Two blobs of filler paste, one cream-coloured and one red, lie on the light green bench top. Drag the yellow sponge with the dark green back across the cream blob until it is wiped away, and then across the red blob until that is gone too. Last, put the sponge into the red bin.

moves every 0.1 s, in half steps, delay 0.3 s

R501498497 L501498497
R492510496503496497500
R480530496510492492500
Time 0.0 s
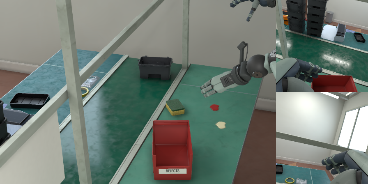C530 R598664695428568483443457571080t513490603i518589604m503590605r489590602e693683703 L557686581497561579593473525080t513510603i518411604m503411605r489410602e602662489

R465550495519488489500 L502500499
R451568492525482485500
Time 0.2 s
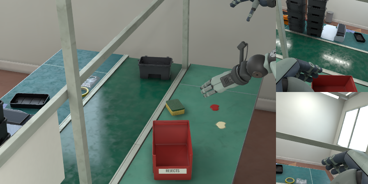C530 R597664695428568483443457570080t513490603i518589604m503590605r489590602e693683703 L557686581497561579593473525080t513510603i518411604m503411605r489410602e602662489

R442578491527478480500
R440582491529478479500
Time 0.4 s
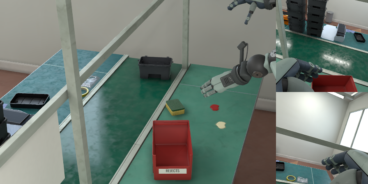C530 R593671695433573485437455564080t513490603i518589604m503590605r489590602e692684703 L557686581497561579593473525080t513510603i518411604m503411605r489410602e602662489

R440582491530478481500
R442580491530478481500
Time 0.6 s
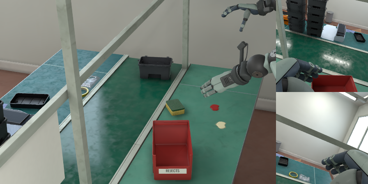C530 R587680694440579487429454554080t513490603i518589604m503590605r489590602e689684704 L557686581497561579593473525080t513510603i518411604m503411605r489410602e602662489

R442582491530480481500
R442582491528480482500
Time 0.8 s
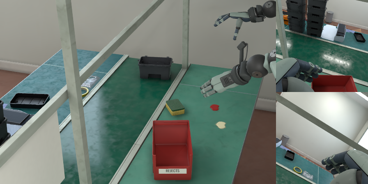C530 R580689694447584492421455542080t513490603i518589604m503590605r489590602e685684704 L557686581497561579593473525080t513510603i518411604m503411605r489410602e602662489

R440584491529478479500
R440584491529478479500e430500493
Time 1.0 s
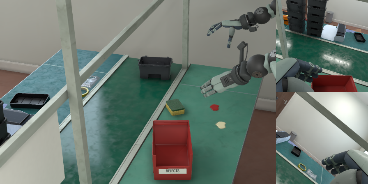C530 R573699693454589498415457531080t513490603i518589604m503590605r489590602e680683704 L557686581497561579593473525080t513510603i518411604m503411605r489410602e602662489

R440584491530478481500
R442584492528478482500
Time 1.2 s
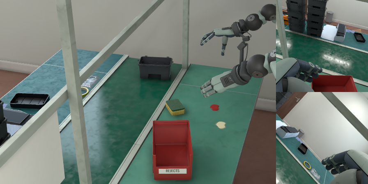C530 R567708692461592504410461519080t513490603i518589604m503590605r489590602e674682703 L557686581497561579593473525080t513510603i518411604m503411605r489410602e602662489

R446584496528480482500
R449586499528480482500
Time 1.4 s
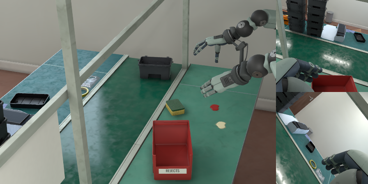C530 R560718692467594511406467507080t513490603i518589604m503590605r489590602e666683702 L557686581497561579593473525080t513510603i518411604m503411605r489410602e602662489

R450588502526482483500
R451590506524482483500
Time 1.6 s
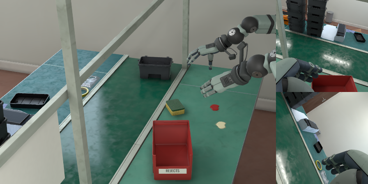C530 R554728692473594519404474496080t513490603i518589604m503590605r489590602e658683700 L557686581497561579593473525080t513510603i518411604m503411605r489410602e602662489

R457590511523482486500e431532471
R462588513523484486500e437542471
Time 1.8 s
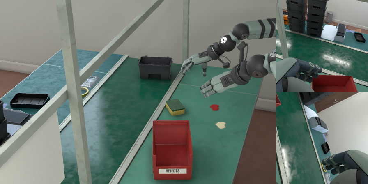C530 R548738692478594527403481487080t513490603i518589604m503590605r489590602e649684697 L557686581497561579593473525080t513510603i518411604m503411605r489410602e602662489

R471576514519488489500
R479556512513490494500
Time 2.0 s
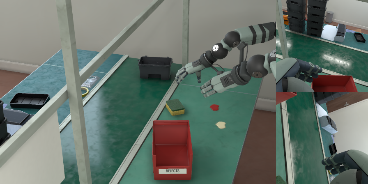C530 R544745693481593532403487480080t513490603i518589604m503590605r489590602e645685695 L557686581497561579593473525080t513510603i518411604m503411605r489410602e602662489

R490534508507494495500
R499512503
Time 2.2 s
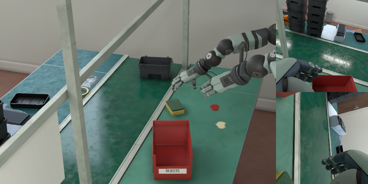C530 R539757695485590540404495473080t513490603i518589604m503590605r489590602e636692691 L557686581497561579593473525080t513510603i518411604m503411605r489410602e602662489

hold
hold
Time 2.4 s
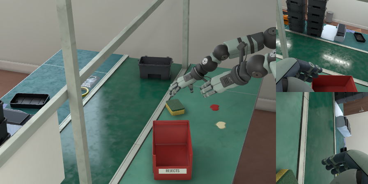C530 R538761696485590542404498471080t513490603i518589604m503590605r489590602e634693690 L557686581497561579593473525080t513510603i518411604m503411605r489410602e602662489

R502498499
hold
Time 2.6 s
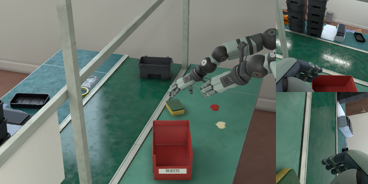C530 R537762697485590542405498470080t513490603i518589604m503590605r489590602e633694689 L557686581497561579593473525080t513510603i518411604m503411605r489410602e602662489

hold
hold
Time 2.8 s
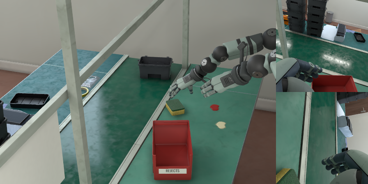C530 R537762697485589542405498470080t513490603i518589604m503590605r489590602e633694689 L557686581497561579593473525080t513510603i518411604m503411605r489410602e602662489

R504496499
hold
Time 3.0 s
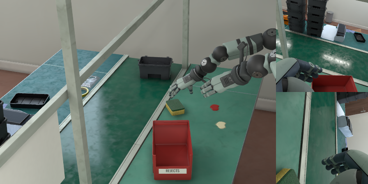C530 R537762696485590542404498470080t513490603i518589604m503590605r489590602e633694689 L557686581497561579593473525080t513510603i518411604m503411605r489410602e602662489

hold
R501502502
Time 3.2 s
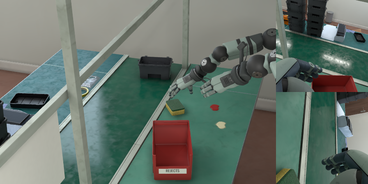C530 R537762696485590542404498470080t513490603i518589604m503590605r489590602e633694689 L557686581497561579593473525080t513510603i518411604m503411605r489410602e602662489

R495520510
R488542521
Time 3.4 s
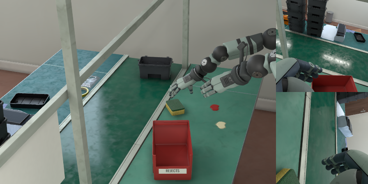C530 R538761696485590542404498470080t513490603i518589604m503590605r489590602e633694689 L557686581497561579593473525080t513510603i518411604m503411605r489410602e602662489

R483558531
R482566534
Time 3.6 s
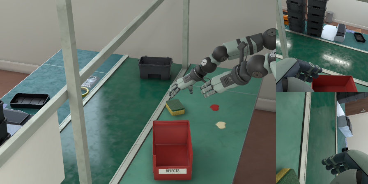C530 R537763697485590542404498470080t513490603i518589604m503590605r489590602e632695689 L557686581497561579593473525080t513510603i518411604m503411605r489410602e602662489

R485562531
R490556525
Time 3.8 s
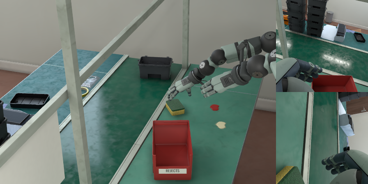C530 R535770701486590542404498471080t513490603i518589604m503590605r489590602e630699687 L557686581497561579593473525080t513510603i518411604m503411605r489410602e602662489

R494544519
R499534515
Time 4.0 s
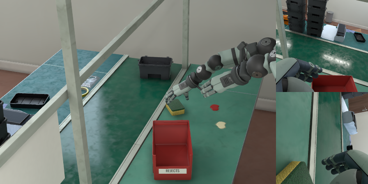C530 R533777705486590542404499470080t513490603i518589604m503590605r489590602e627705684 L557686581497561579593473525080t513510603i518411604m503411605r489410602e602662489

R501518508
hold
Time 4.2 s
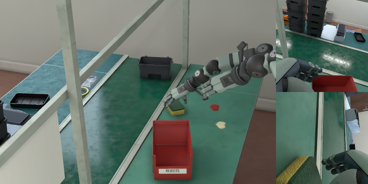C530 R532782706486590542404498470080t513490603i518589604m503590605r489590602e626708683 L557686581497561579593473525080t513510603i518411604m503411605r489410602e602662489

hold
hold
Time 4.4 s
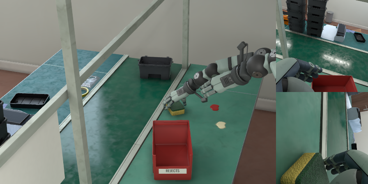C530 R531785708485590542404498470080t513490603i518589604m503590605r489590602e624713680 L557686581497561579593473525080t513510603i518411604m503411605r489410602e602662489

R504498499
hold
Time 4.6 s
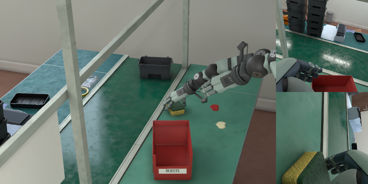C530 R531785708485590542404498470080t513490603i518589604m503590605r489590602e624713680 L557686581497561579593473525080t513510603i518411604m503411605r489410602e602662489

hold
hold
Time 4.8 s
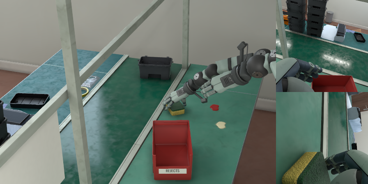C530 R531785708485590542404498470080t513490603i518589604m503590605r489590602e624713680 L557686581497561579593473525080t513510603i518411604m503411605r489410602e602662489

hold
hold
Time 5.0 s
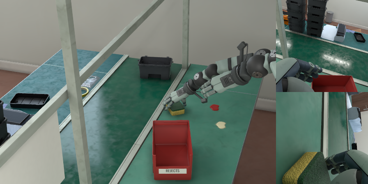C530 R531785708485590542404498470080t513490603i518589604m503590605r489590602e624713680 L557686581497561579593473525080t513510603i518411604m503411605r489410602e602662489

hold
hold
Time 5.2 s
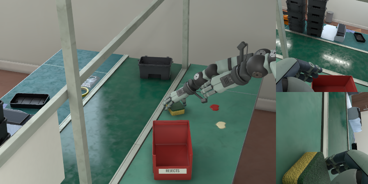C530 R531785708485590542404498470080t513490603i518589604m503590605r489590602e624713680 L557686581497561579593473525080t513510603i518411604m503411605r489410602e602662489

Rt500503501i500497501m500497500r500497500
Rt500506501i500494501m500493500r500493500
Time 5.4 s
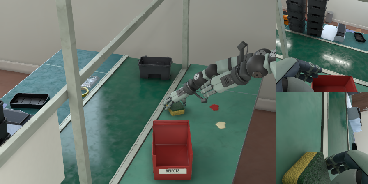C530 R531785708485590542404498470080t513490603i518589604m503590605r489590602e624713680 L557686581497561579593473525080t513510603i518411604m503411605r489410602e602662489

Rt500509501i500491501m500490500r500491500
Rt500511500i500490500m500489500r500490500
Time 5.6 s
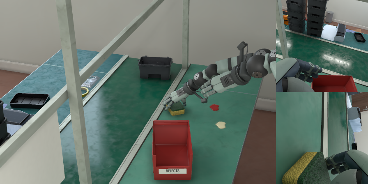C530 R531785708485590542404498470080t513490603i518589604m503590605r489590602e624713680 L557686581497561579593473525080t513510603i518411604m503411605r489410602e602662489

Rt500511500i500490500m500489500r500490500
Ri500494500m500493500r500494500
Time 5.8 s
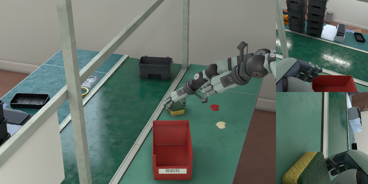C530 R531785708485590542404498470074t513496605i518582606m503583605r490583602e624713680 L557686581497561579593473525080t513510603i518411604m503411605r489410602e602662489

Rt500505500m500498500r500494500
Rt500510500i500495500m500497500r500494500
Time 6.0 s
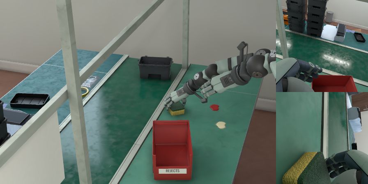C530 R531785708485590542404498470062t513502604i518576605m503576605r490577602e624713680 L557686581497561579593473525080t513510603i518411604m503411605r489410602e602662489

Rt500513500i500493500m500496500
Rt500513500i500493500r500496500
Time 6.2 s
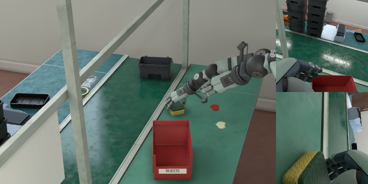C530 R531785708485590542404498470058t513504604i518575605m503574605r490574602e624713680 L557686581497561579593473525080t513510603i518411604m503411605r489410602e602662489

R506490498t500512500i500493500m500495500r500496500
R512472492t500511499i500493500m500495500r500495500
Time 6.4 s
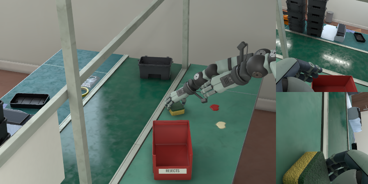C530 R531785708485590542404498470053t513507605i518572605m503573605r490571602e624713680 L557686581497561579593473525080t513510603i518411604m503411605r489410602e602662489

R530460481500496500500m500495499r500495500
R553464465500490500500m500495499r500495500e556458559
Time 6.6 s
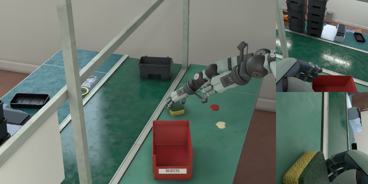C530 R531785708485590542405498470048t513510605i518571606m503572605r489570602e624712681 L557686581497561579593473525080t513510603i518411604m503411605r489410602e602662489

R575474453500486500500t500505499r500495500e570464561
R582482444500484500500t500503500i500496500m500497500e571466552
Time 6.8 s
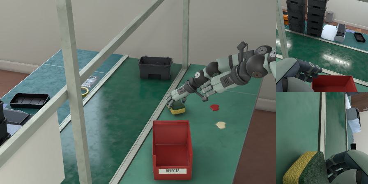C530 R534781706485590542405498469044t513512605i518569606m503570605r489567602e628707685 L556686581497561579593473525080t513510603i518411604m503411605r489410602e602662489

R585492441500482500500t500502500i500497500e568476542
R585498439497482499500e563486535
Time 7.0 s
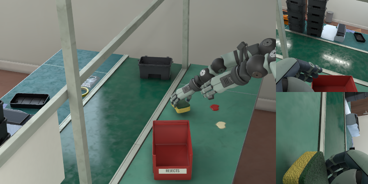C530 R542777701483589541407498465043t513512605i518568606m503568605r489565603e636702692 L557686581497561579593473525080t513510603i518411604m503411605r489410602e602662489

R583502440497484499500t500503500i500498500e561496530
R583502442500484500500m500499500
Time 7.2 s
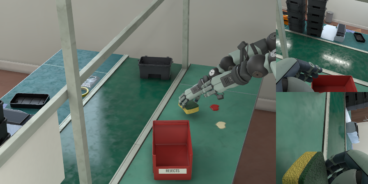C530 R551776695480589541409498458045t513510605i518568606m503568605r489564603e644699697 L557686581497561579593473525080t513510603i518411604m503411605r489410602e602662489

R583506442500482500500i500499500
R580508443499482498500t500504500
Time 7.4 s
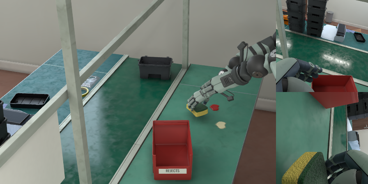C530 R560777688477589539412498453046t513509605i518568606m503568605r489564603e651699701 L557686581497561579593473525080t513510603i518411604m503411605r489410602e602662489

R572508450499486498500
R553506463500490500500
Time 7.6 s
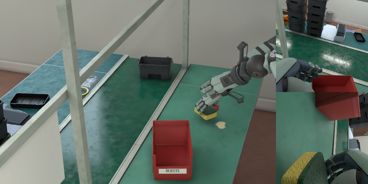C530 R567777684475589538414498449047t513508605i518568606m503568605r489564603e654699702 L557686581497561579593473525080t513510603i518411604m503411605r489410602e602662489

R536504475500492500500t500507500i500497500m500498500
R517502488t500511499i500494499m500497500
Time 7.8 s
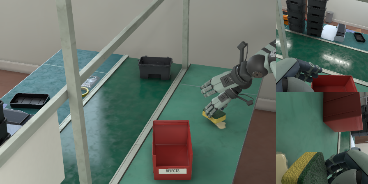C530 R575778677473589536418498443048t513508605i518569606m503568605r489564603e660699704 L557686581497561579593473525080t513510603i518411604m503411605r489410602e602662489

Rt500514498i500493499m500496499
Rt500512498i500494499
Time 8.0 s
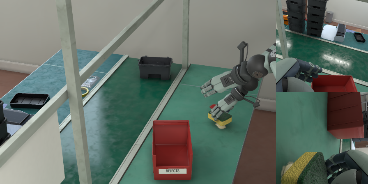C530 R580779674472589535420498441048t513508605i518569606m503568605r489564603e664699705 L557686581497561579593473525080t513510603i518411604m503411605r489410602e602662489

Rt500508500i500497500m500498500r500498500
Rt499505500r500497500
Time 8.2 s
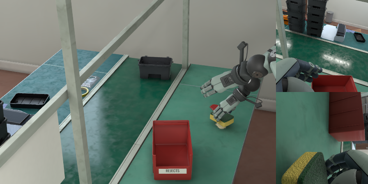C530 R581779673472589535420498440044t513510605i518567605m503567605r489564603e665699705 L557686581497561579593473525080t513510603i518411604m503411605r489410602e602662489

R504502501t499503500i500498500
R508510499
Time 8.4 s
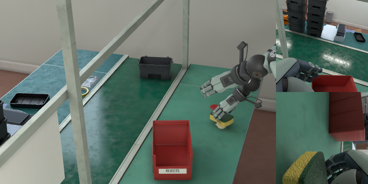C530 R581779673472589535420498440041t514512604i518566605m503566605r489564603e665699705 L557686581497561579593473525080t513510603i518411604m503411605r489410602e602662489

R512518498t499504500i500498500
R515522499t500504500
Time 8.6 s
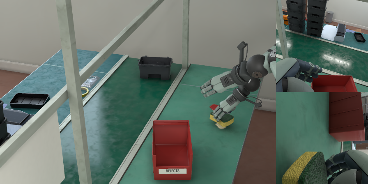C530 R581779673472589535420498440044t513511605i518567605m503567606r489563603e666700705 L557686581497561579593473525080t513510603i518411604m503411605r489410602e602662489

R516518497
R514512491m500499500
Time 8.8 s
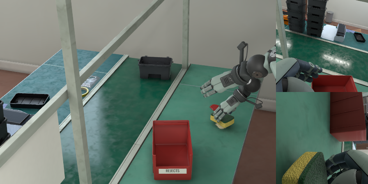C530 R583781673472589535420498440045t513509605i518567605m503567606r489563603e666701706 L557686581497561579593473525080t513510603i518411604m503411605r489410602e602662489

R508506493t499505500
R500504500i500498500
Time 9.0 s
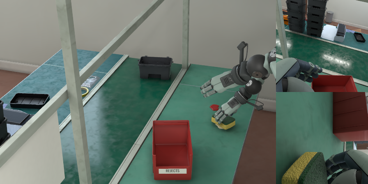C530 R584783673472589535420498440046t513509605i518568606m503567606r489563603e666701706 L557686581497561579593473525080t513510603i518411604m503411605r489410602e602662489

R493504511e498510501
R486504520
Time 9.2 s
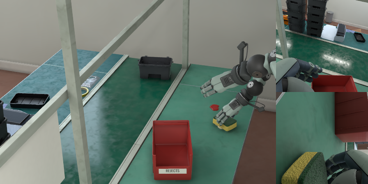C530 R585784672472589535420498440046t513508605i518568606m503567606r489563603e667702706 L557686581497561579593473525080t513510603i518411604m503411605r489410602e602662489

R484506522
R486504520
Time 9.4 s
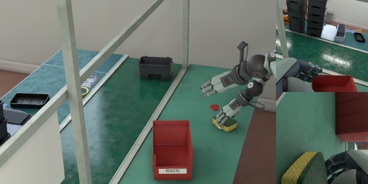C530 R584785673472589535420498440047t513508605i518568606m503567606r489563603e667703706 L557686581497561579593473525080t513510603i518411604m503411605r489410602e602662489

R494504513
R501502504
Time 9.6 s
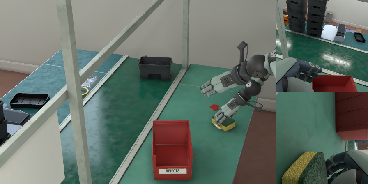C530 R582785675472589535420498440047t513508605i518568606m503567606r489563603e666703706 L557686581497561579593473525080t513510603i518411604m503411605r489410602e602662489

R508502493
R517502481
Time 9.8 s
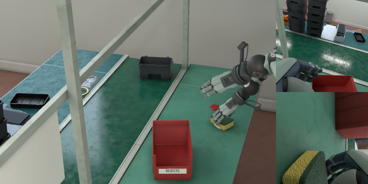C530 R581785676472589535420498440047t514508605i518568606m503567606r489563603e666703706 L557686581497561579593473525080t513510603i518411604m503411605r489410602e602662489

R522502473t499505500
R522500473
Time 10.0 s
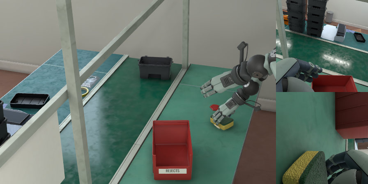C530 R582786676472589535420498440047t513508605i518568606m503567606r489563603e666703706 L557686581497561579593473525080t513510603i518411604m503411605r489410602e602662489

R517500481
R505500496t502507499
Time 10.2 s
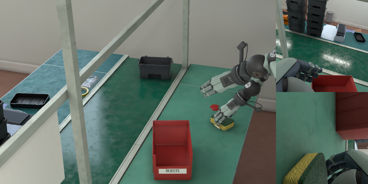C530 R583786674472589535420498440047t511508605i517568606m503567606r489563603e666703706 L557686581497561579593473525080t513510603i518411604m503411605r489410602e602662489

R493502511t502509499i500496499m500498499
R483502523
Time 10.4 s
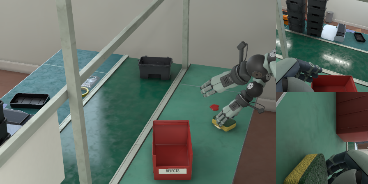C530 R585786672472589535420498440047t511507605i517568606m503567606r489563603e667704706 L557686581497561579593473525080t513510603i518411604m503411605r489410602e602662489

R479500531t500507500i500497500
R481500530t499505500i500498500
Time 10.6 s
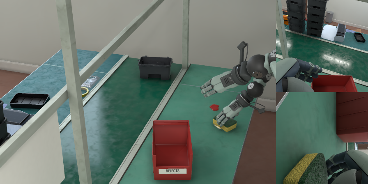C530 R584786673472589535420498440046t512508604i517568605m503567606r489563603e666703706 L557686581497561579593473525080t513510603i518411604m503411605r489410602e602662489

R486496520
R496486499i500498500
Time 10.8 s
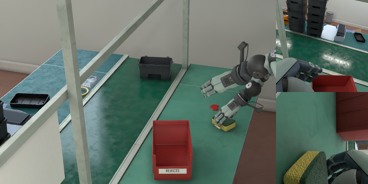C530 R582786675472590535420498440045t514509604i517567605m503567605r489563603e666703706 L557686581497561579593473525080t513510603i518411604m503411605r489410602e602662489

R503480478t499505500
R507486464t499505500
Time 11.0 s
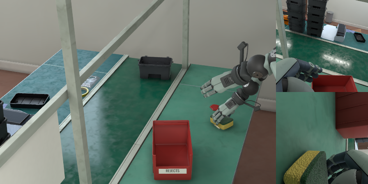C530 R581786677472590535420498440045t514509604i517568605m503567605r489563603e665703706 L557686581497561579593473525080t513510603i518411604m503411605r489410602e602662489

R507496464
R508508474
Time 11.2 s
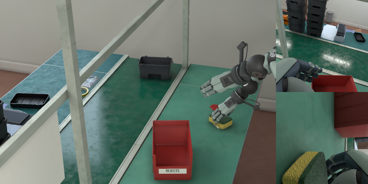C530 R581784676472589535420498440046t513508605i517568605m503567605r489563603e665702705 L557686581497561579593473525080t513510603i518411604m503411605r489410602e602662489

R507514489
R500512500
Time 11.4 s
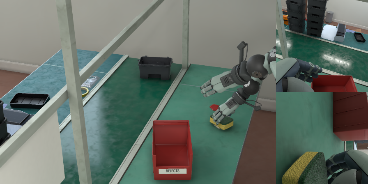C530 R581783672472589535420498440047t513508605i517568605m503567605r489563603e664702705 L557686581497561579593473525080t513510603i518411604m503411605r489410602e602662489

R495506510m500499500
R488502521
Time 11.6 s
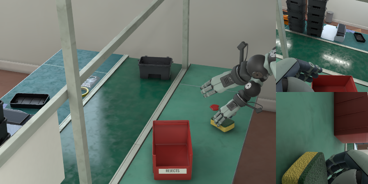C530 R582785670472589535420498440047t513508605i517568605m503567605r489563603e663702705 L557686581497561579593473525080t513510603i518411604m503411605r489410602e602662489

R482502527
R480502528t499505500
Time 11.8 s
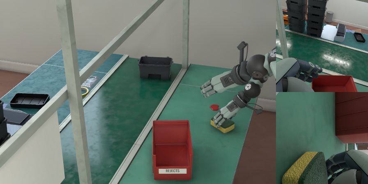C530 R581786671472589535420498440047t513508605i517568605m503567605r489563603e662703705 L557686581497561579593473525080t513510603i518411604m503411605r489410602e602662489

R486500520i500498500
R499500504
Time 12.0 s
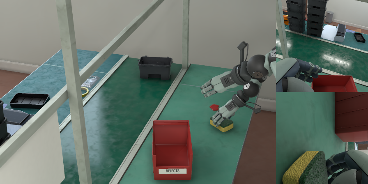C530 R580786673472589535420498440047t514508605i517568605m503567605r489563603e662702705 L557686581497561579593473525080t513510603i518411604m503411605r489410602e602662489

R511500490e507506502
R524500473e510510503
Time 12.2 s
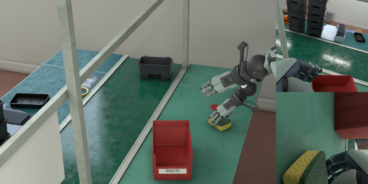C530 R578786675472590535420498440047t514508605i517568605m503567605r489563603e661702705 L557686581497561579593473525080t513510603i518411604m503411605r489410602e602662489

R532502459
R532502459
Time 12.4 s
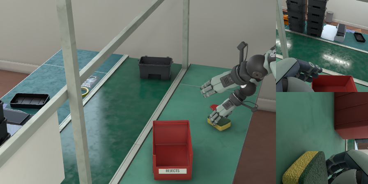C530 R579786674472589535420498440047t513507605i517568605m503567605r489563603e662703705 L557686581497561579593473525080t513510603i518411604m503411605r489410602e602662489

R522500473
R503500497
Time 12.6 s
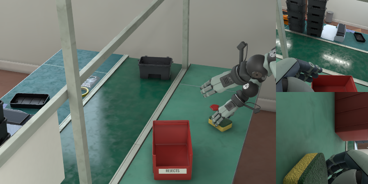C530 R582786670472589535420498440048t512507605i517568605m503567605r489563603e663703705 L557686581497561579593473525080t513510603i518411604m503411605r489410602e602662489

R484500522
R470500542
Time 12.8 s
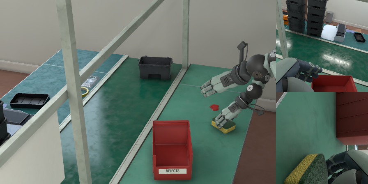C530 R584786668472589535420498440048t511507605i517568605m503567605r489563603e663704705 L557686581497561579593473525080t513510603i518411604m503411605r489410602e602662489

R464500550
R469500545
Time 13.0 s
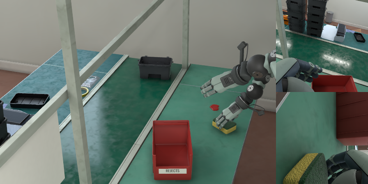C530 R583786668472589535420498440048t512507605i517568605m503567605r489563603e663704705 L557686581497561579593473525080t513510603i518411604m503411605r489410602e602662489

R476492534
R481472526500502500500
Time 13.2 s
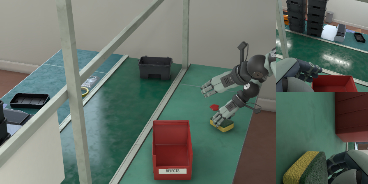C530 R579786674472590535420498440048t514507605i517568605m503567605r489563603e662703705 L557686581497561579593473525080t513510603i518411604m503411605r489410602e602662489

R476448523500504500500
R467428528501508502500
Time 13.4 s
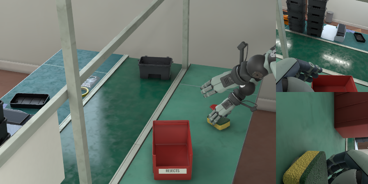C530 R576785678472590535420499440048t514507605i517568605m503567605r489563603e661702704 L557686581497561579593473525080t513510603i518411604m503411605r489410602e602662489

R455426541501514502500e487474494
R444446551500518500500
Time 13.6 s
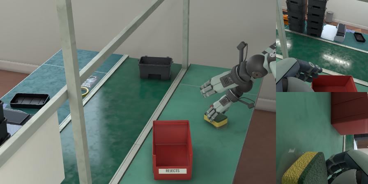C530 R574780680473590535419499441048t513507605i517568605m503567605r489563603e661700704 L557686581497561579593473525080t513510603i518411604m503411605r489410602e602662489

R439470555500518500500
R450490545500514500500
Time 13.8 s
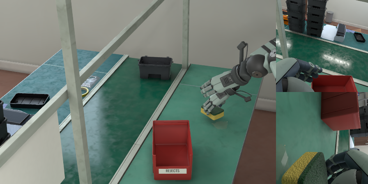C530 R570774684473589536418498443048t513507605i517568605m503567605r489563603e661697704 L557686581497561579593473525080t513510603i518411604m503411605r489410602e602662489

R468500530500510500500
R487500513
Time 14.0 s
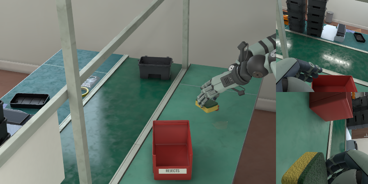C530 R562769691477590538413498451048t513507605i517568605m503567605r489563603e656695702 L557686581497561579593473525080t513510603i518411604m503411605r489410602e602662489

hold
hold
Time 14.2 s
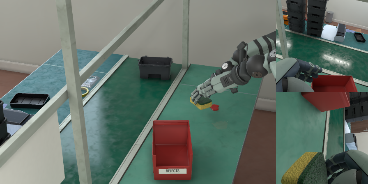C530 R558769695479590538411498454048t513507605i517568605m503567605r489563603e652695701 L556686581497561579593473525080t513510603i518411604m503411605r489410602e602662489

hold
R516498509
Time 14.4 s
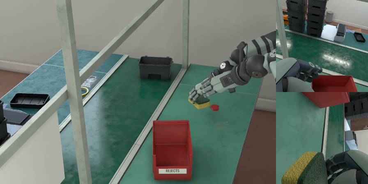C530 R558769695479590539411498455048t513507605i517568605m503567605r489563603e652695701 L557686581497561579593473525080t513510603i518411604m503411605r489410602e602662489

R532496521
R549502532
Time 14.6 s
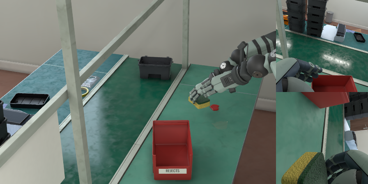C530 R558769695478590539411498455048t513507605i517568605m503567605r489563603e652695701 L557686581497561579593473525080t513510603i518411604m503411605r489410602e602662489

R561512540
R564526544
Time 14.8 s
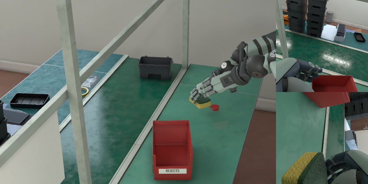C530 R561769697479590539411498455048t513507605i517568605m503567605r489563603e655695702 L556686581497561579593473525080t513510603i518411604m503411605r489410602e602662489

R561538540
R555546536
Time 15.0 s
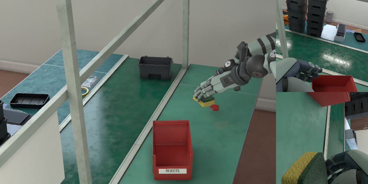C530 R565769701478590539411498455048t513507605i517568605m503567605r489563603e658695703 L557686581497561579593473525080t513510603i518411604m503411605r489410602e602662489

R547548530
R528538526e514524504
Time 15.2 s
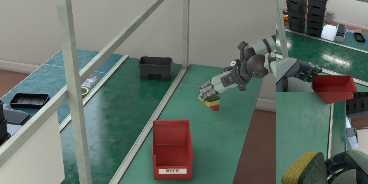C530 R574774707478590539411498455048t513507605i517568605m503567605r489563603e668698706 L557686581497561579593473525080t513510603i518411604m503411605r489410602e602662489

R514530523
R502518518
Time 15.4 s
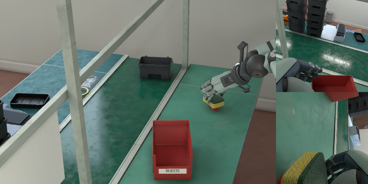C530 R578778710478590539411498455048t513507605i517568605m503567605r489563603e670699706 L557686581497561579593473525080t513510603i518411604m503411605r489410602e602662489

R496508512
R500504500
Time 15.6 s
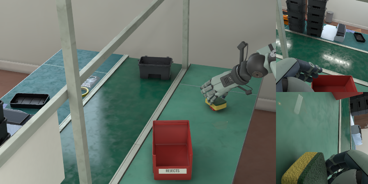C530 R580783713478590539411498455048t513507605i517568605m503567605r489563603e672703707 L557686581497561579593473525080t513510603i518411604m503411605r489410602e602662489

R506502487
R513504476
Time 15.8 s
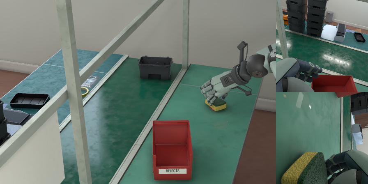C530 R580784715478590539411498455048t513507605i517568605m503567605r489563603e671703707 L557686581497561579593473525080t513510603i518411604m503411605r489410602e602662489

R515504471
R514504474
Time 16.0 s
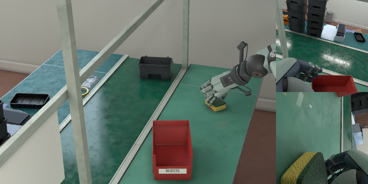C530 R580785714478590539411498455048t513507605i517568605m503567605r489563603e671703707 L557686581497561579593473525080t513510603i518411604m503411605r489410602e602662489

R512502479
R504502492
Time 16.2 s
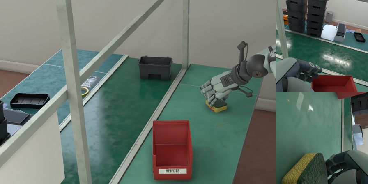C530 R582785711478589539411498455048t512507605i517568605m503567605r489563603e673703707 L557686581497561579593473525080t513510603i518411604m503411605r489410602e602662489

R498500505
R490500520
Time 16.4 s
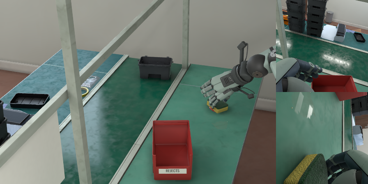C530 R583786709478589539411498455048t511507605i517568605m503567605r489563603e674703707 L557686581497561579593473525080t513510603i518411604m503411605r489410602e602662489

R485500531
R486500532
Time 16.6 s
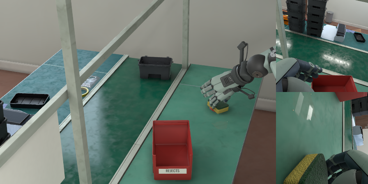C530 R582786710478590539411498455048t512507605i517568605m503567605r489563603e673703707 L557686581497561579593473525080t513510603i518411604m503411605r489410602e602662489

R488500525
R497500510
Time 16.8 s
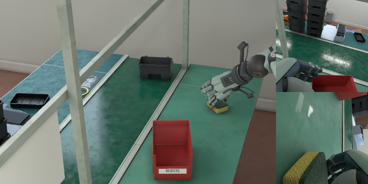C530 R581786712478590539411498454048t513507605i517568605m503567605r489563603e672703707 L557686581497561579593473525080t513510603i518411604m503411605r489410602e602662489

R507500491
R517500475
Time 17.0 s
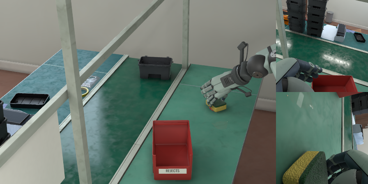C530 R579786715478590539411498454048t514507605i517568605m503567605r489563603e670703706 L557686581497561579593473525080t513510603i518411604m503411605r489410602e602662489

R521500463
R519500464
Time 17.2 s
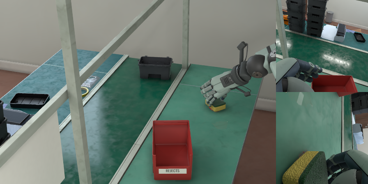C530 R580786714478590539411498455048t513507605i517568605m503567605r489563603e671703706 L557686581497561579593473525080t513510603i518411604m503411605r489410602e602662489

R515500471
R509500482
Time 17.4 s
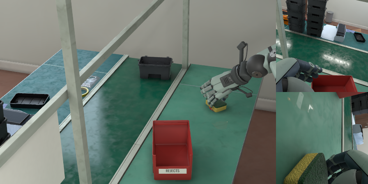C530 R582786711478589539411498455048t511507605i517568605m503567605r489563603e673703707 L557686582497561579593473525080t513510603i518411604m503411605r489410602e602662489

hold
R502500495
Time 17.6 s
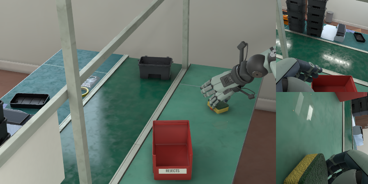C530 R583786708478589539411498455048t511507605i517568605m503567605r489563603e674703707 L557686581497561579593473525080t513510603i518411604m503411605r489410602e602662489

hold
hold
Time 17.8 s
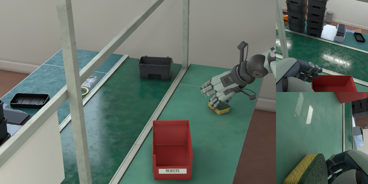C530 R584786707478589539411498455048t511507605i517568605m503567605r489563603e674703707 L557686581497561579593473525080t513510603i518411604m503411605r489410602e602662489

hold
hold
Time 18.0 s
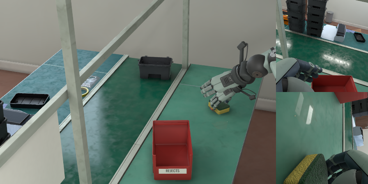C530 R584786707478589539411498455048t511507605i517568605m503567605r489563603e674703707 L557686581497561579593473525080t513510603i518411604m503411605r489410602e602662489

hold
R494490506
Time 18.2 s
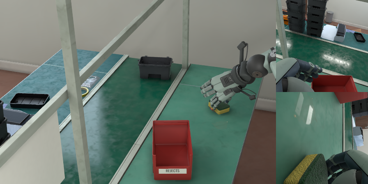C530 R584786707478589539411498455048t511507605i517568605m503567605r489563603e674703707 L557686581497561579593473525080t513510603i518411604m503411605r489410602e602662489

R484482516
R474482522
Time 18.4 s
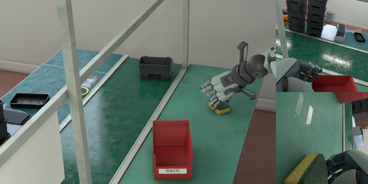C530 R584786707478589539411498455048t511507605i517568605m503567605r489563603e674703707 L557686581497561579593473525080t513510603i518411604m503411605r489410602e602662489

R469490521
R478504516
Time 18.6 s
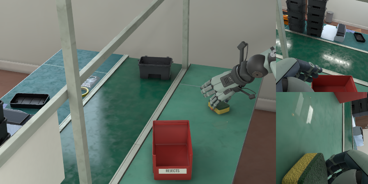C530 R582784709479590539411498455048t513507605i517568605m503567605r489563603e673702707 L557686581497561579593473525080t513510603i518411604m503411605r489410602e602662489

R491514510
R503514501
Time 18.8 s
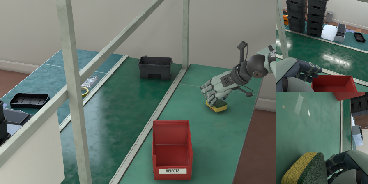C530 R579783711479590539411498455048t513507605i517568605m503567605r489563603e670702706 L557686581497561579593473525080t513510603i518411604m503411605r489410602e602662489

R507506491
R512504481e511508502
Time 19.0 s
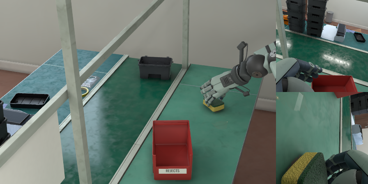C530 R577785713479590539411498455048t513507605i517568605m503567605r489563603e668702706 L557686581497561579593473525080t513510603i518411604m503411605r489410602e602662489

R515502471
R517502469
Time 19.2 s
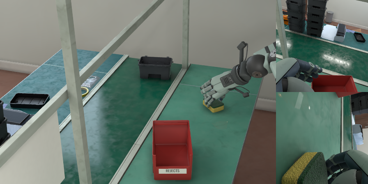C530 R577785712478590539411498455048t513507605i517568605m503567605r489563603e668703706 L557686581497561579593473525080t513510603i518411604m503411605r489410602e602662489

R516500473
R507500489
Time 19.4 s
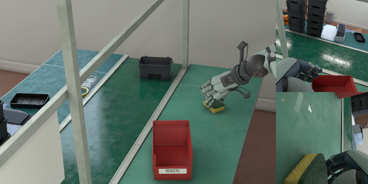C530 R579786710478589539411498455048t511507605i517568605m503567605r489563603e669703706 L557686581497561579593473525080t513510603i518411604m503411605r489410602e602662489

R496500508
R486500526
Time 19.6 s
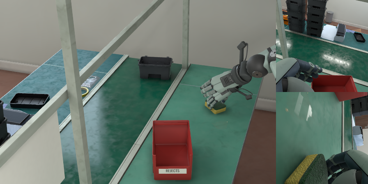C530 R580786708478589539411498455048t511507605i517568605m503567605r489563603e671704707 L557686581497561579593473525080t513510603i518411604m503411605r489410602e602662489

R480500541
R480500545
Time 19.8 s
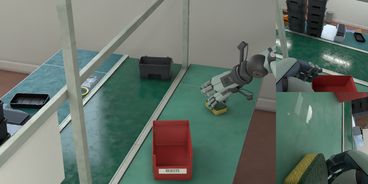C530 R580786708478590539411498455048t512507605i517568605m503567605r489563603e671703707 L557686581497561579593473525080t513510603i518411604m503411605r489410602e602662489

R483500537
R496500514
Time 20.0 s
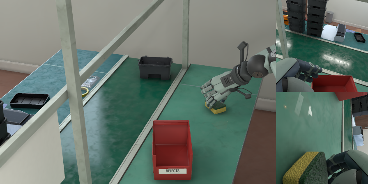C530 R578786711478590539411498454048t514507605i517568605m503567605r489563603e668703706 L557686581497561579593473525080t513510603i518411604m503411605r489410602e602662489

R511500483
R522500461
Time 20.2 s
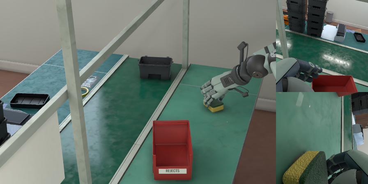C530 R576786715478590539411498454048t514507605i517568605m503567605r489563603e667703706 L557686581497561579593473525080t513510603i518411604m503411605r489410602e602662489

R530500445
R529500448
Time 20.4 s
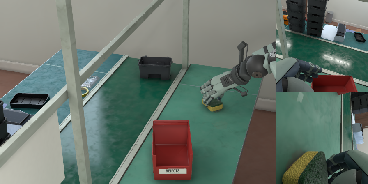C530 R577786714478590539411498455048t513507605i517568605m503567605r489563603e667703706 L557686581497561579593473525080t513510603i518411604m503411605r489410602e602662489

R520496459
R503480467
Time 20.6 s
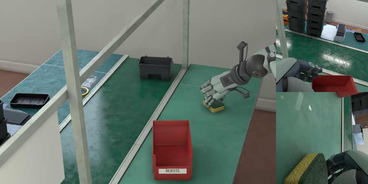C530 R579786710478589539411498455048t511507605i517568605m503567605r489563603e669703706 L557686582497561579593473525080t513510603i518411604m503411605r489410602e602662489

R488460470499498498500
R470446455497492497500
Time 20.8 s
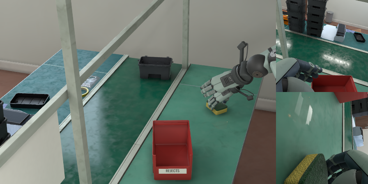C530 R581786705478589539411498455048t511507605i517568605m503567605r489563603e671703707 L557686581497561579593473525080t513510603i518411604m503411605r489410602e602662489

R455442437494488496500e457478492
R449444427494488496500e447472487
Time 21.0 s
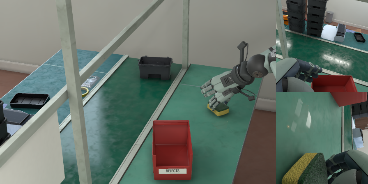C530 R580782701479590539411499454048t513507605i517568605m503567605r489563603e671701707 L557686581497561579593473525080t513510603i518411604m503411605r489410602e602662489

R449446425494486496500e438468481
R449444425496486495500e435468476
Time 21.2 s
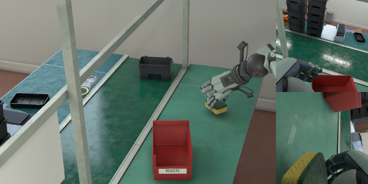C530 R577777697478591537413499451048t513507605i517568605m503567605r489563603e670700706 L557686581497561579593473525080t513510603i518411604m503411605r489410602e602662489

R449444425494486494500
R449446425494486496500
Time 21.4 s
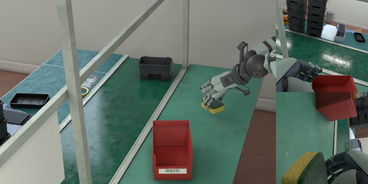C530 R571771688478592534415499447048t513507605i517568605m503567605r489563603e664697705 L557686581497561579593473525080t513510603i518411604m503411605r489410602e602662489

R446448423494486496500
R446450423494486496500
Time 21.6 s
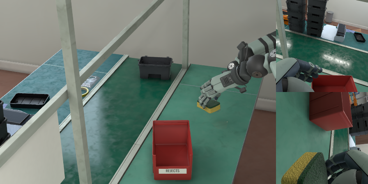C530 R565765680479593531418500442048t513507605i517568605m503567605r489563603e657693702 L557686581497561579593473525080t513510603i518411604m503411605r489410602e602662489

R445452422494486496500
R448456423494486494500e436484448
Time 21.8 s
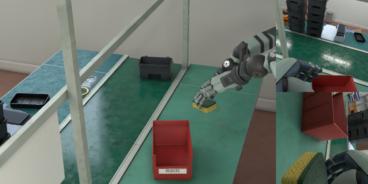C530 R560760672479594527422500438048t513507605i517568605m503567605r489563603e651689699 L557686581497561579593473525080t513510603i518411604m503411605r489410602e602662489

R445460422494486494500e436490444
R445466420494486496500e434492436
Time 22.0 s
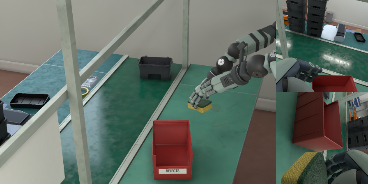C530 R552753661480595523426501433048t513507605i517568605m503567605r489563603e640684691 L557686581497561579593473525080t513510603i518411604m503411605r489410602e602662489

R444468418494484496500e435494427
R444476418494484496500e437502420
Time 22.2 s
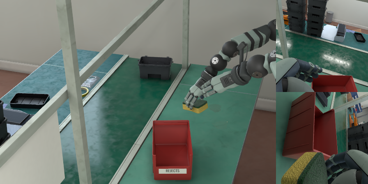C530 R547750654481596521429501430048t513507605i517568605m503567605r489563603e637683689 L557686581497561579593473525080t513510603i518411604m503411605r489410602e602662489

R442480417494484496500e434510408
R442486418494486494500
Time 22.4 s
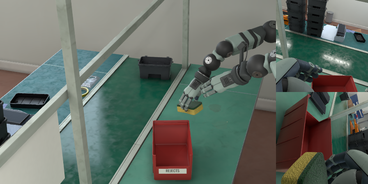C530 R541746645482597518433501426048t513507605i517568605m503567605r489563603e629682682 L557686581497561579593473525080t513510603i518411604m503411605r489410602e602662489

R446492423494488496500
R458498438495490498500
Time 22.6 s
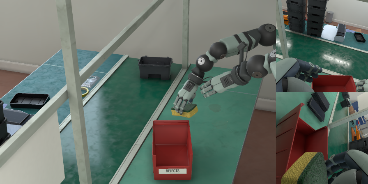C530 R534744636483597514438501422048t513507605i517568605m503567605r489563603e623682673 L557686581497561579593473525080t513510603i518411604m503411605r489410602e602662489

R471498459496492499500
R487498481498496501500
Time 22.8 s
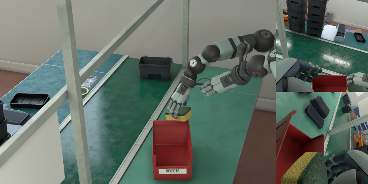C530 R526743624485598511443500418048t513507605i517568605m503567605r489563603e613685656 L556686581497561579593473525080t513510603i518411604m503411605r489410602e602662489

hold
hold
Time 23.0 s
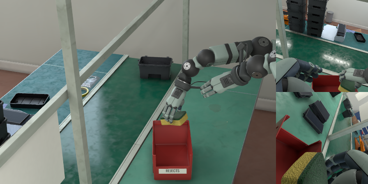C530 R522743619486599508446499416048t513507605i517568605m503567605r489563603e610688648 L556686581497561579593473525080t513510603i518411604m503411605r489410602e602662489

hold
hold
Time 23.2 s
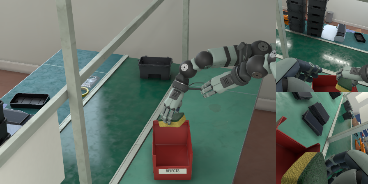C530 R522743618486599508446499416048t513507605i517568605m503567605r489563603e610688646 L557686581497561579593473525080t513510603i518411604m503411605r489410602e602662489

R504498499500500500500
R504512501
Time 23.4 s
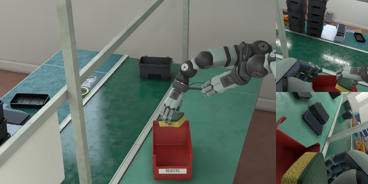C530 R522743618485599508446499416048t513507605i517568605m503567605r489563603e610688646 L557686581497561579593473525080t513510603i518411604m503411605r489410602e602662489

R505536502
R503560503
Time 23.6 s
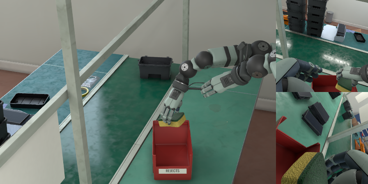C530 R522743618486599508446499416048t513507605i517568605m503567605r489563603e610688646 L557686581497561579593473525080t513510603i518411604m503411605r489410602e602662489

R503576503
R504586501
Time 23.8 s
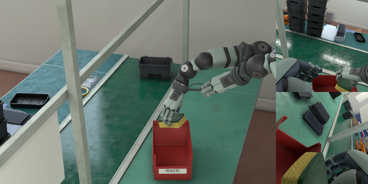C530 R522746618486599508446499416048t513507605i517568605m503567605r489563603e609689646 L557686581497561579593473525080t513510603i518411604m503411605r489410602e602662489

R504588501
R504582501
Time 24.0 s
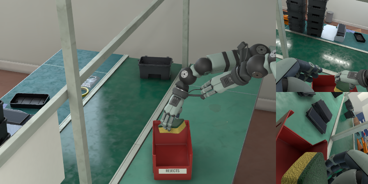C530 R522756618486599508446499416048t513507605i517568605m503567605r489563603e609695647 L557686581497561579593473525080t513510603i518411604m503411605r489410602e602662489

R504570501
R504556501
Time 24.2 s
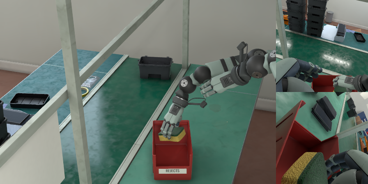C530 R522766618486599508446499416048t513507605i517568605m503567605r489563603e608700647 L557686581497561579593473525080t513510603i518411604m503411605r489410602e602662489

R504544501
R504528501
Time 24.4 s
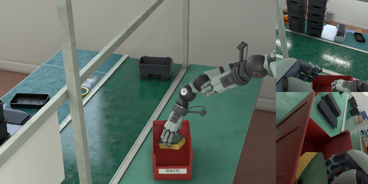C530 R522774618486599508446499416048t513507605i517568605m503567605r489563603e607706646 L557686581497561579593473525080t513510603i518411604m503411605r489410602e602662489

hold
hold
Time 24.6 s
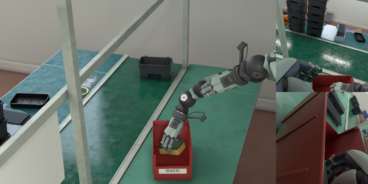C530 R522779618486599508446499416048t513507605i517568605m503567605r489563603e607710644 L557686581497561579593473525080t513510603i518411604m503411605r489410602e602662489

R504498501
hold
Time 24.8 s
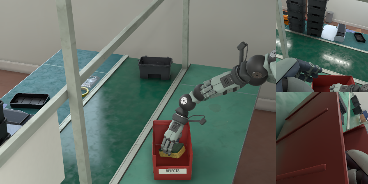C530 R522781618486599508446499416048t513507605i517568605m503567605r489563603e607711644 L557686581497561579593473525080t513510603i518411604m503411605r489410602e602662489

hold
hold
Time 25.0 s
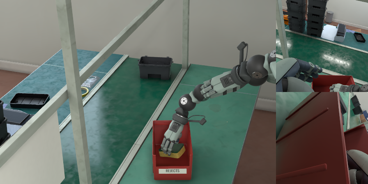C530 R522781618486599508446499416048t513507605i517568605m503567605r489563603e607711644 L557686581497561579593473525080t513510603i518411604m503411605r489410602e602662489

R505498502
R508498504
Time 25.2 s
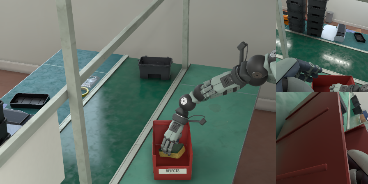C530 R522781618486599508446499416048t513507605i517568605m503567605r489563603e607711643 L557686581497561579593473525080t513510603i518411604m503411605r489410602e602662489

hold
hold
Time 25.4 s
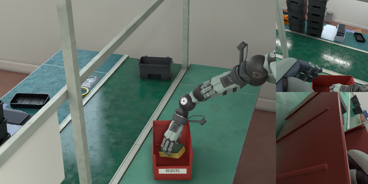C530 R522781618486599508446499416048t513507605i517568605m503567605r489563603e607711643 L557686581497561579593473525080t513510603i518411604m503411605r489410602e602662489

hold
hold
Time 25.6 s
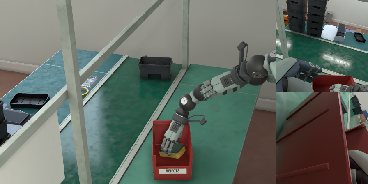C530 R522781619486599508446499416048t513507605i517568605m503567605r489563603e607711644 L557686581497561579593473525080t513510603i518411604m503411605r489410602e602662489

Rt500501501i500503501m500503501r500504500
Rt500493501i500511501m500512501r500515500
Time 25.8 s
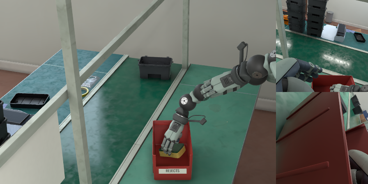C530 R522781619486599508446499416048t513507605i517568605m503567605r489563603e607711644 L557686581497561579593473525080t513510603i518411604m503411605r489410602e602662489

Rt500488500i500513500m500517500r501516500
Rt500489499i500513499m501515499r501518499
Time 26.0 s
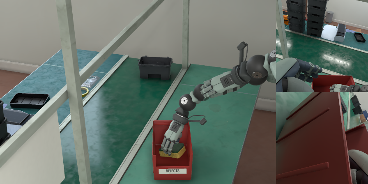C530 R522781619486599508446499416048t513507605i517568605m503567605r489563603e607711644 L557686581497561579593473525080t513510603i518411604m503411605r489410602e602662489

Ri500507499m501508499r500511499
R504494501t500498499r500506499
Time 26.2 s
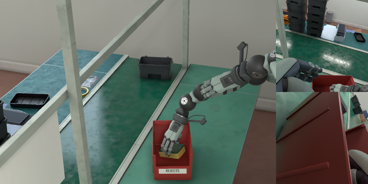C530 R522781619486599508446499416061t513502606i517576607m503575606r489572603e607711644 L557686581497561579593473525080t513510603i518411604m503411605r489410602e602662489

R504476501
R504452501e499476504
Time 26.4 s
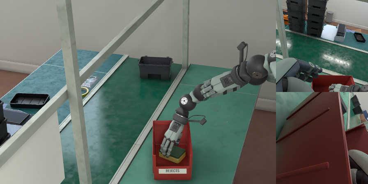C530 R522781619486599508446499416079t513494605i517585606m504585605r490584603e607711644 L557686581497561579593473525080t513510603i518411604m503411605r489410602e602662489

R505430502
R505414502
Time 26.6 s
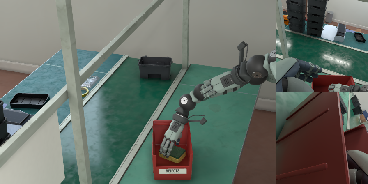C530 R522780618486599508446499416079t513494604i517585606m504586605r490586602e607710644 L557686581497561579593473525080t513510603i518411604m503411605r489410602e602662489

R505402502
R507396502
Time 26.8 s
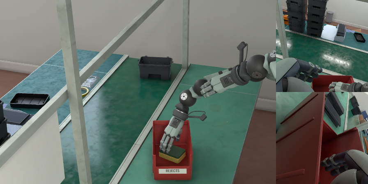C530 R522772618485599508446499416079t513494604i517585605m504586605r490586602e608705647 L557686581497561579593473525080t513510603i518411604m503411605r489410602e602662489

R519400506
R533406516
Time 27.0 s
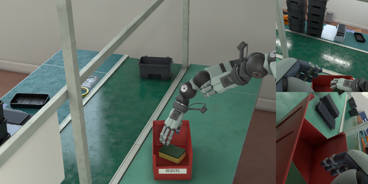C530 R522761619485599508446499416079t513494604i517585605m504586605r490586602e608698648 L557686581497561579593473525080t513510603i518411604m503411605r489410602e602662489

R550418529m500499500
R562436533
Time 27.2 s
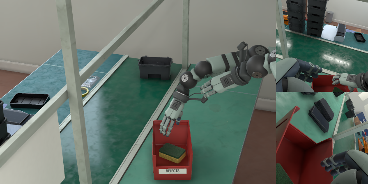C530 R524750619485599508446499416079t513494604i517585605m504586605r490586602e610690650 L557686581497561579593473525080t513510603i518411604m503411605r489410602e602662489

R559452530e537468557
R543466521
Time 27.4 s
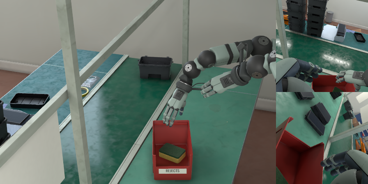C530 R528741622485599509446499416079t513494604i517585605m504586605r490586602e614683657 L557686581497561579593473525080t513510603i518411604m503411605r489410602e602662489

R523482511
hold
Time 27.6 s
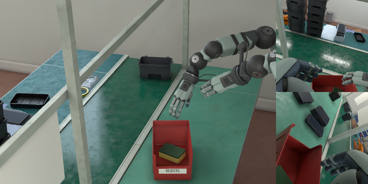C530 R535735625485599508446499416078t513494604i517585605m504585605r490586602e619678665 L557686581497561579593473525080t513510603i518411604m503411605r489410602e602662489

hold
hold
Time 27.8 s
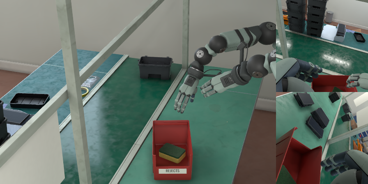C530 R538733627485599508446499416078t513494604i517585605m504585605r490586602e621677667 L557686581497561579593473525080t513510603i518411604m503411605r489410602e602662489

hold
hold
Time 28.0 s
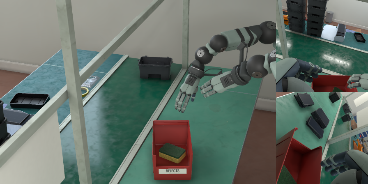C530 R537733627485599508446499416078t513494604i517585605m504585605r490586602e621677667 L556686581497561579593473525080t513510603i518411604m503411605r489410602e602662489

hold
hold
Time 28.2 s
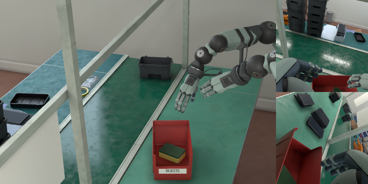C530 R537733627486599508446499416078t513494604i517585605m504585605r490586602e621677667 L557686581497561579593473525080t513510603i518411604m503411605r489410602e602662489

hold
hold
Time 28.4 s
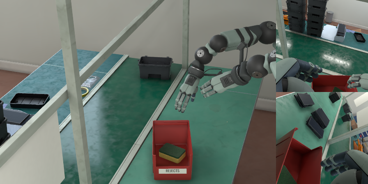C530 R538733627486599508446499416078t513494604i517585605m504585605r490586602e621677667 L557686581497561579593473525080t513510603i518411604m503411605r489410602e602662489

hold
hold
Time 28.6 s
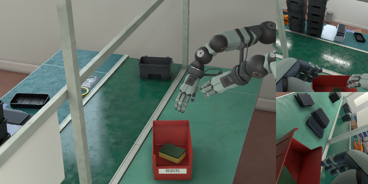C530 R537733627486599508446499416078t513494604i517585605m504585605r490586602e621677667 L557686581497561579593473525080t513510603i518411604m503411605r489410602e602662489

hold
hold
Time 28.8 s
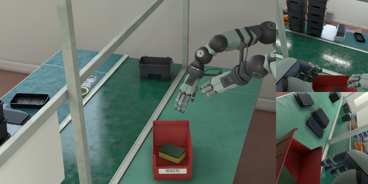C530 R537733627486599508446499416078t513494604i517585605m504585605r490586602e621677667 L557686581497561579593473525080t513510603i518411604m503411605r489410602e602662489

hold
hold
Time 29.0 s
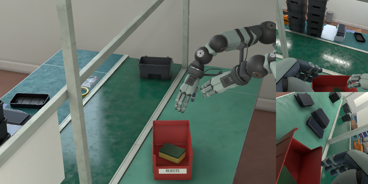C530 R537733627486599508446499416078t513494604i517585605m504585605r490586602e621677667 L557686581497561579593473525080t513510603i518411604m503411605r489410602e602662489

hold
hold
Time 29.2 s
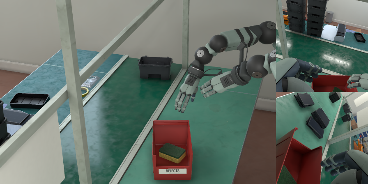C530 R537733627486599508446499416078t513494604i517585605m504585605r490586602e621677667 L557686581497561579593473525080t513510603i518411604m503411605r489410602e602662489

hold
hold
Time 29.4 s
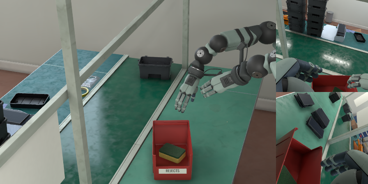C530 R537733627486599508446499416078t513494604i517585605m504585605r490586602e621677667 L557686581497561579593473525080t513510603i518411604m503411605r489410602e602662489

done
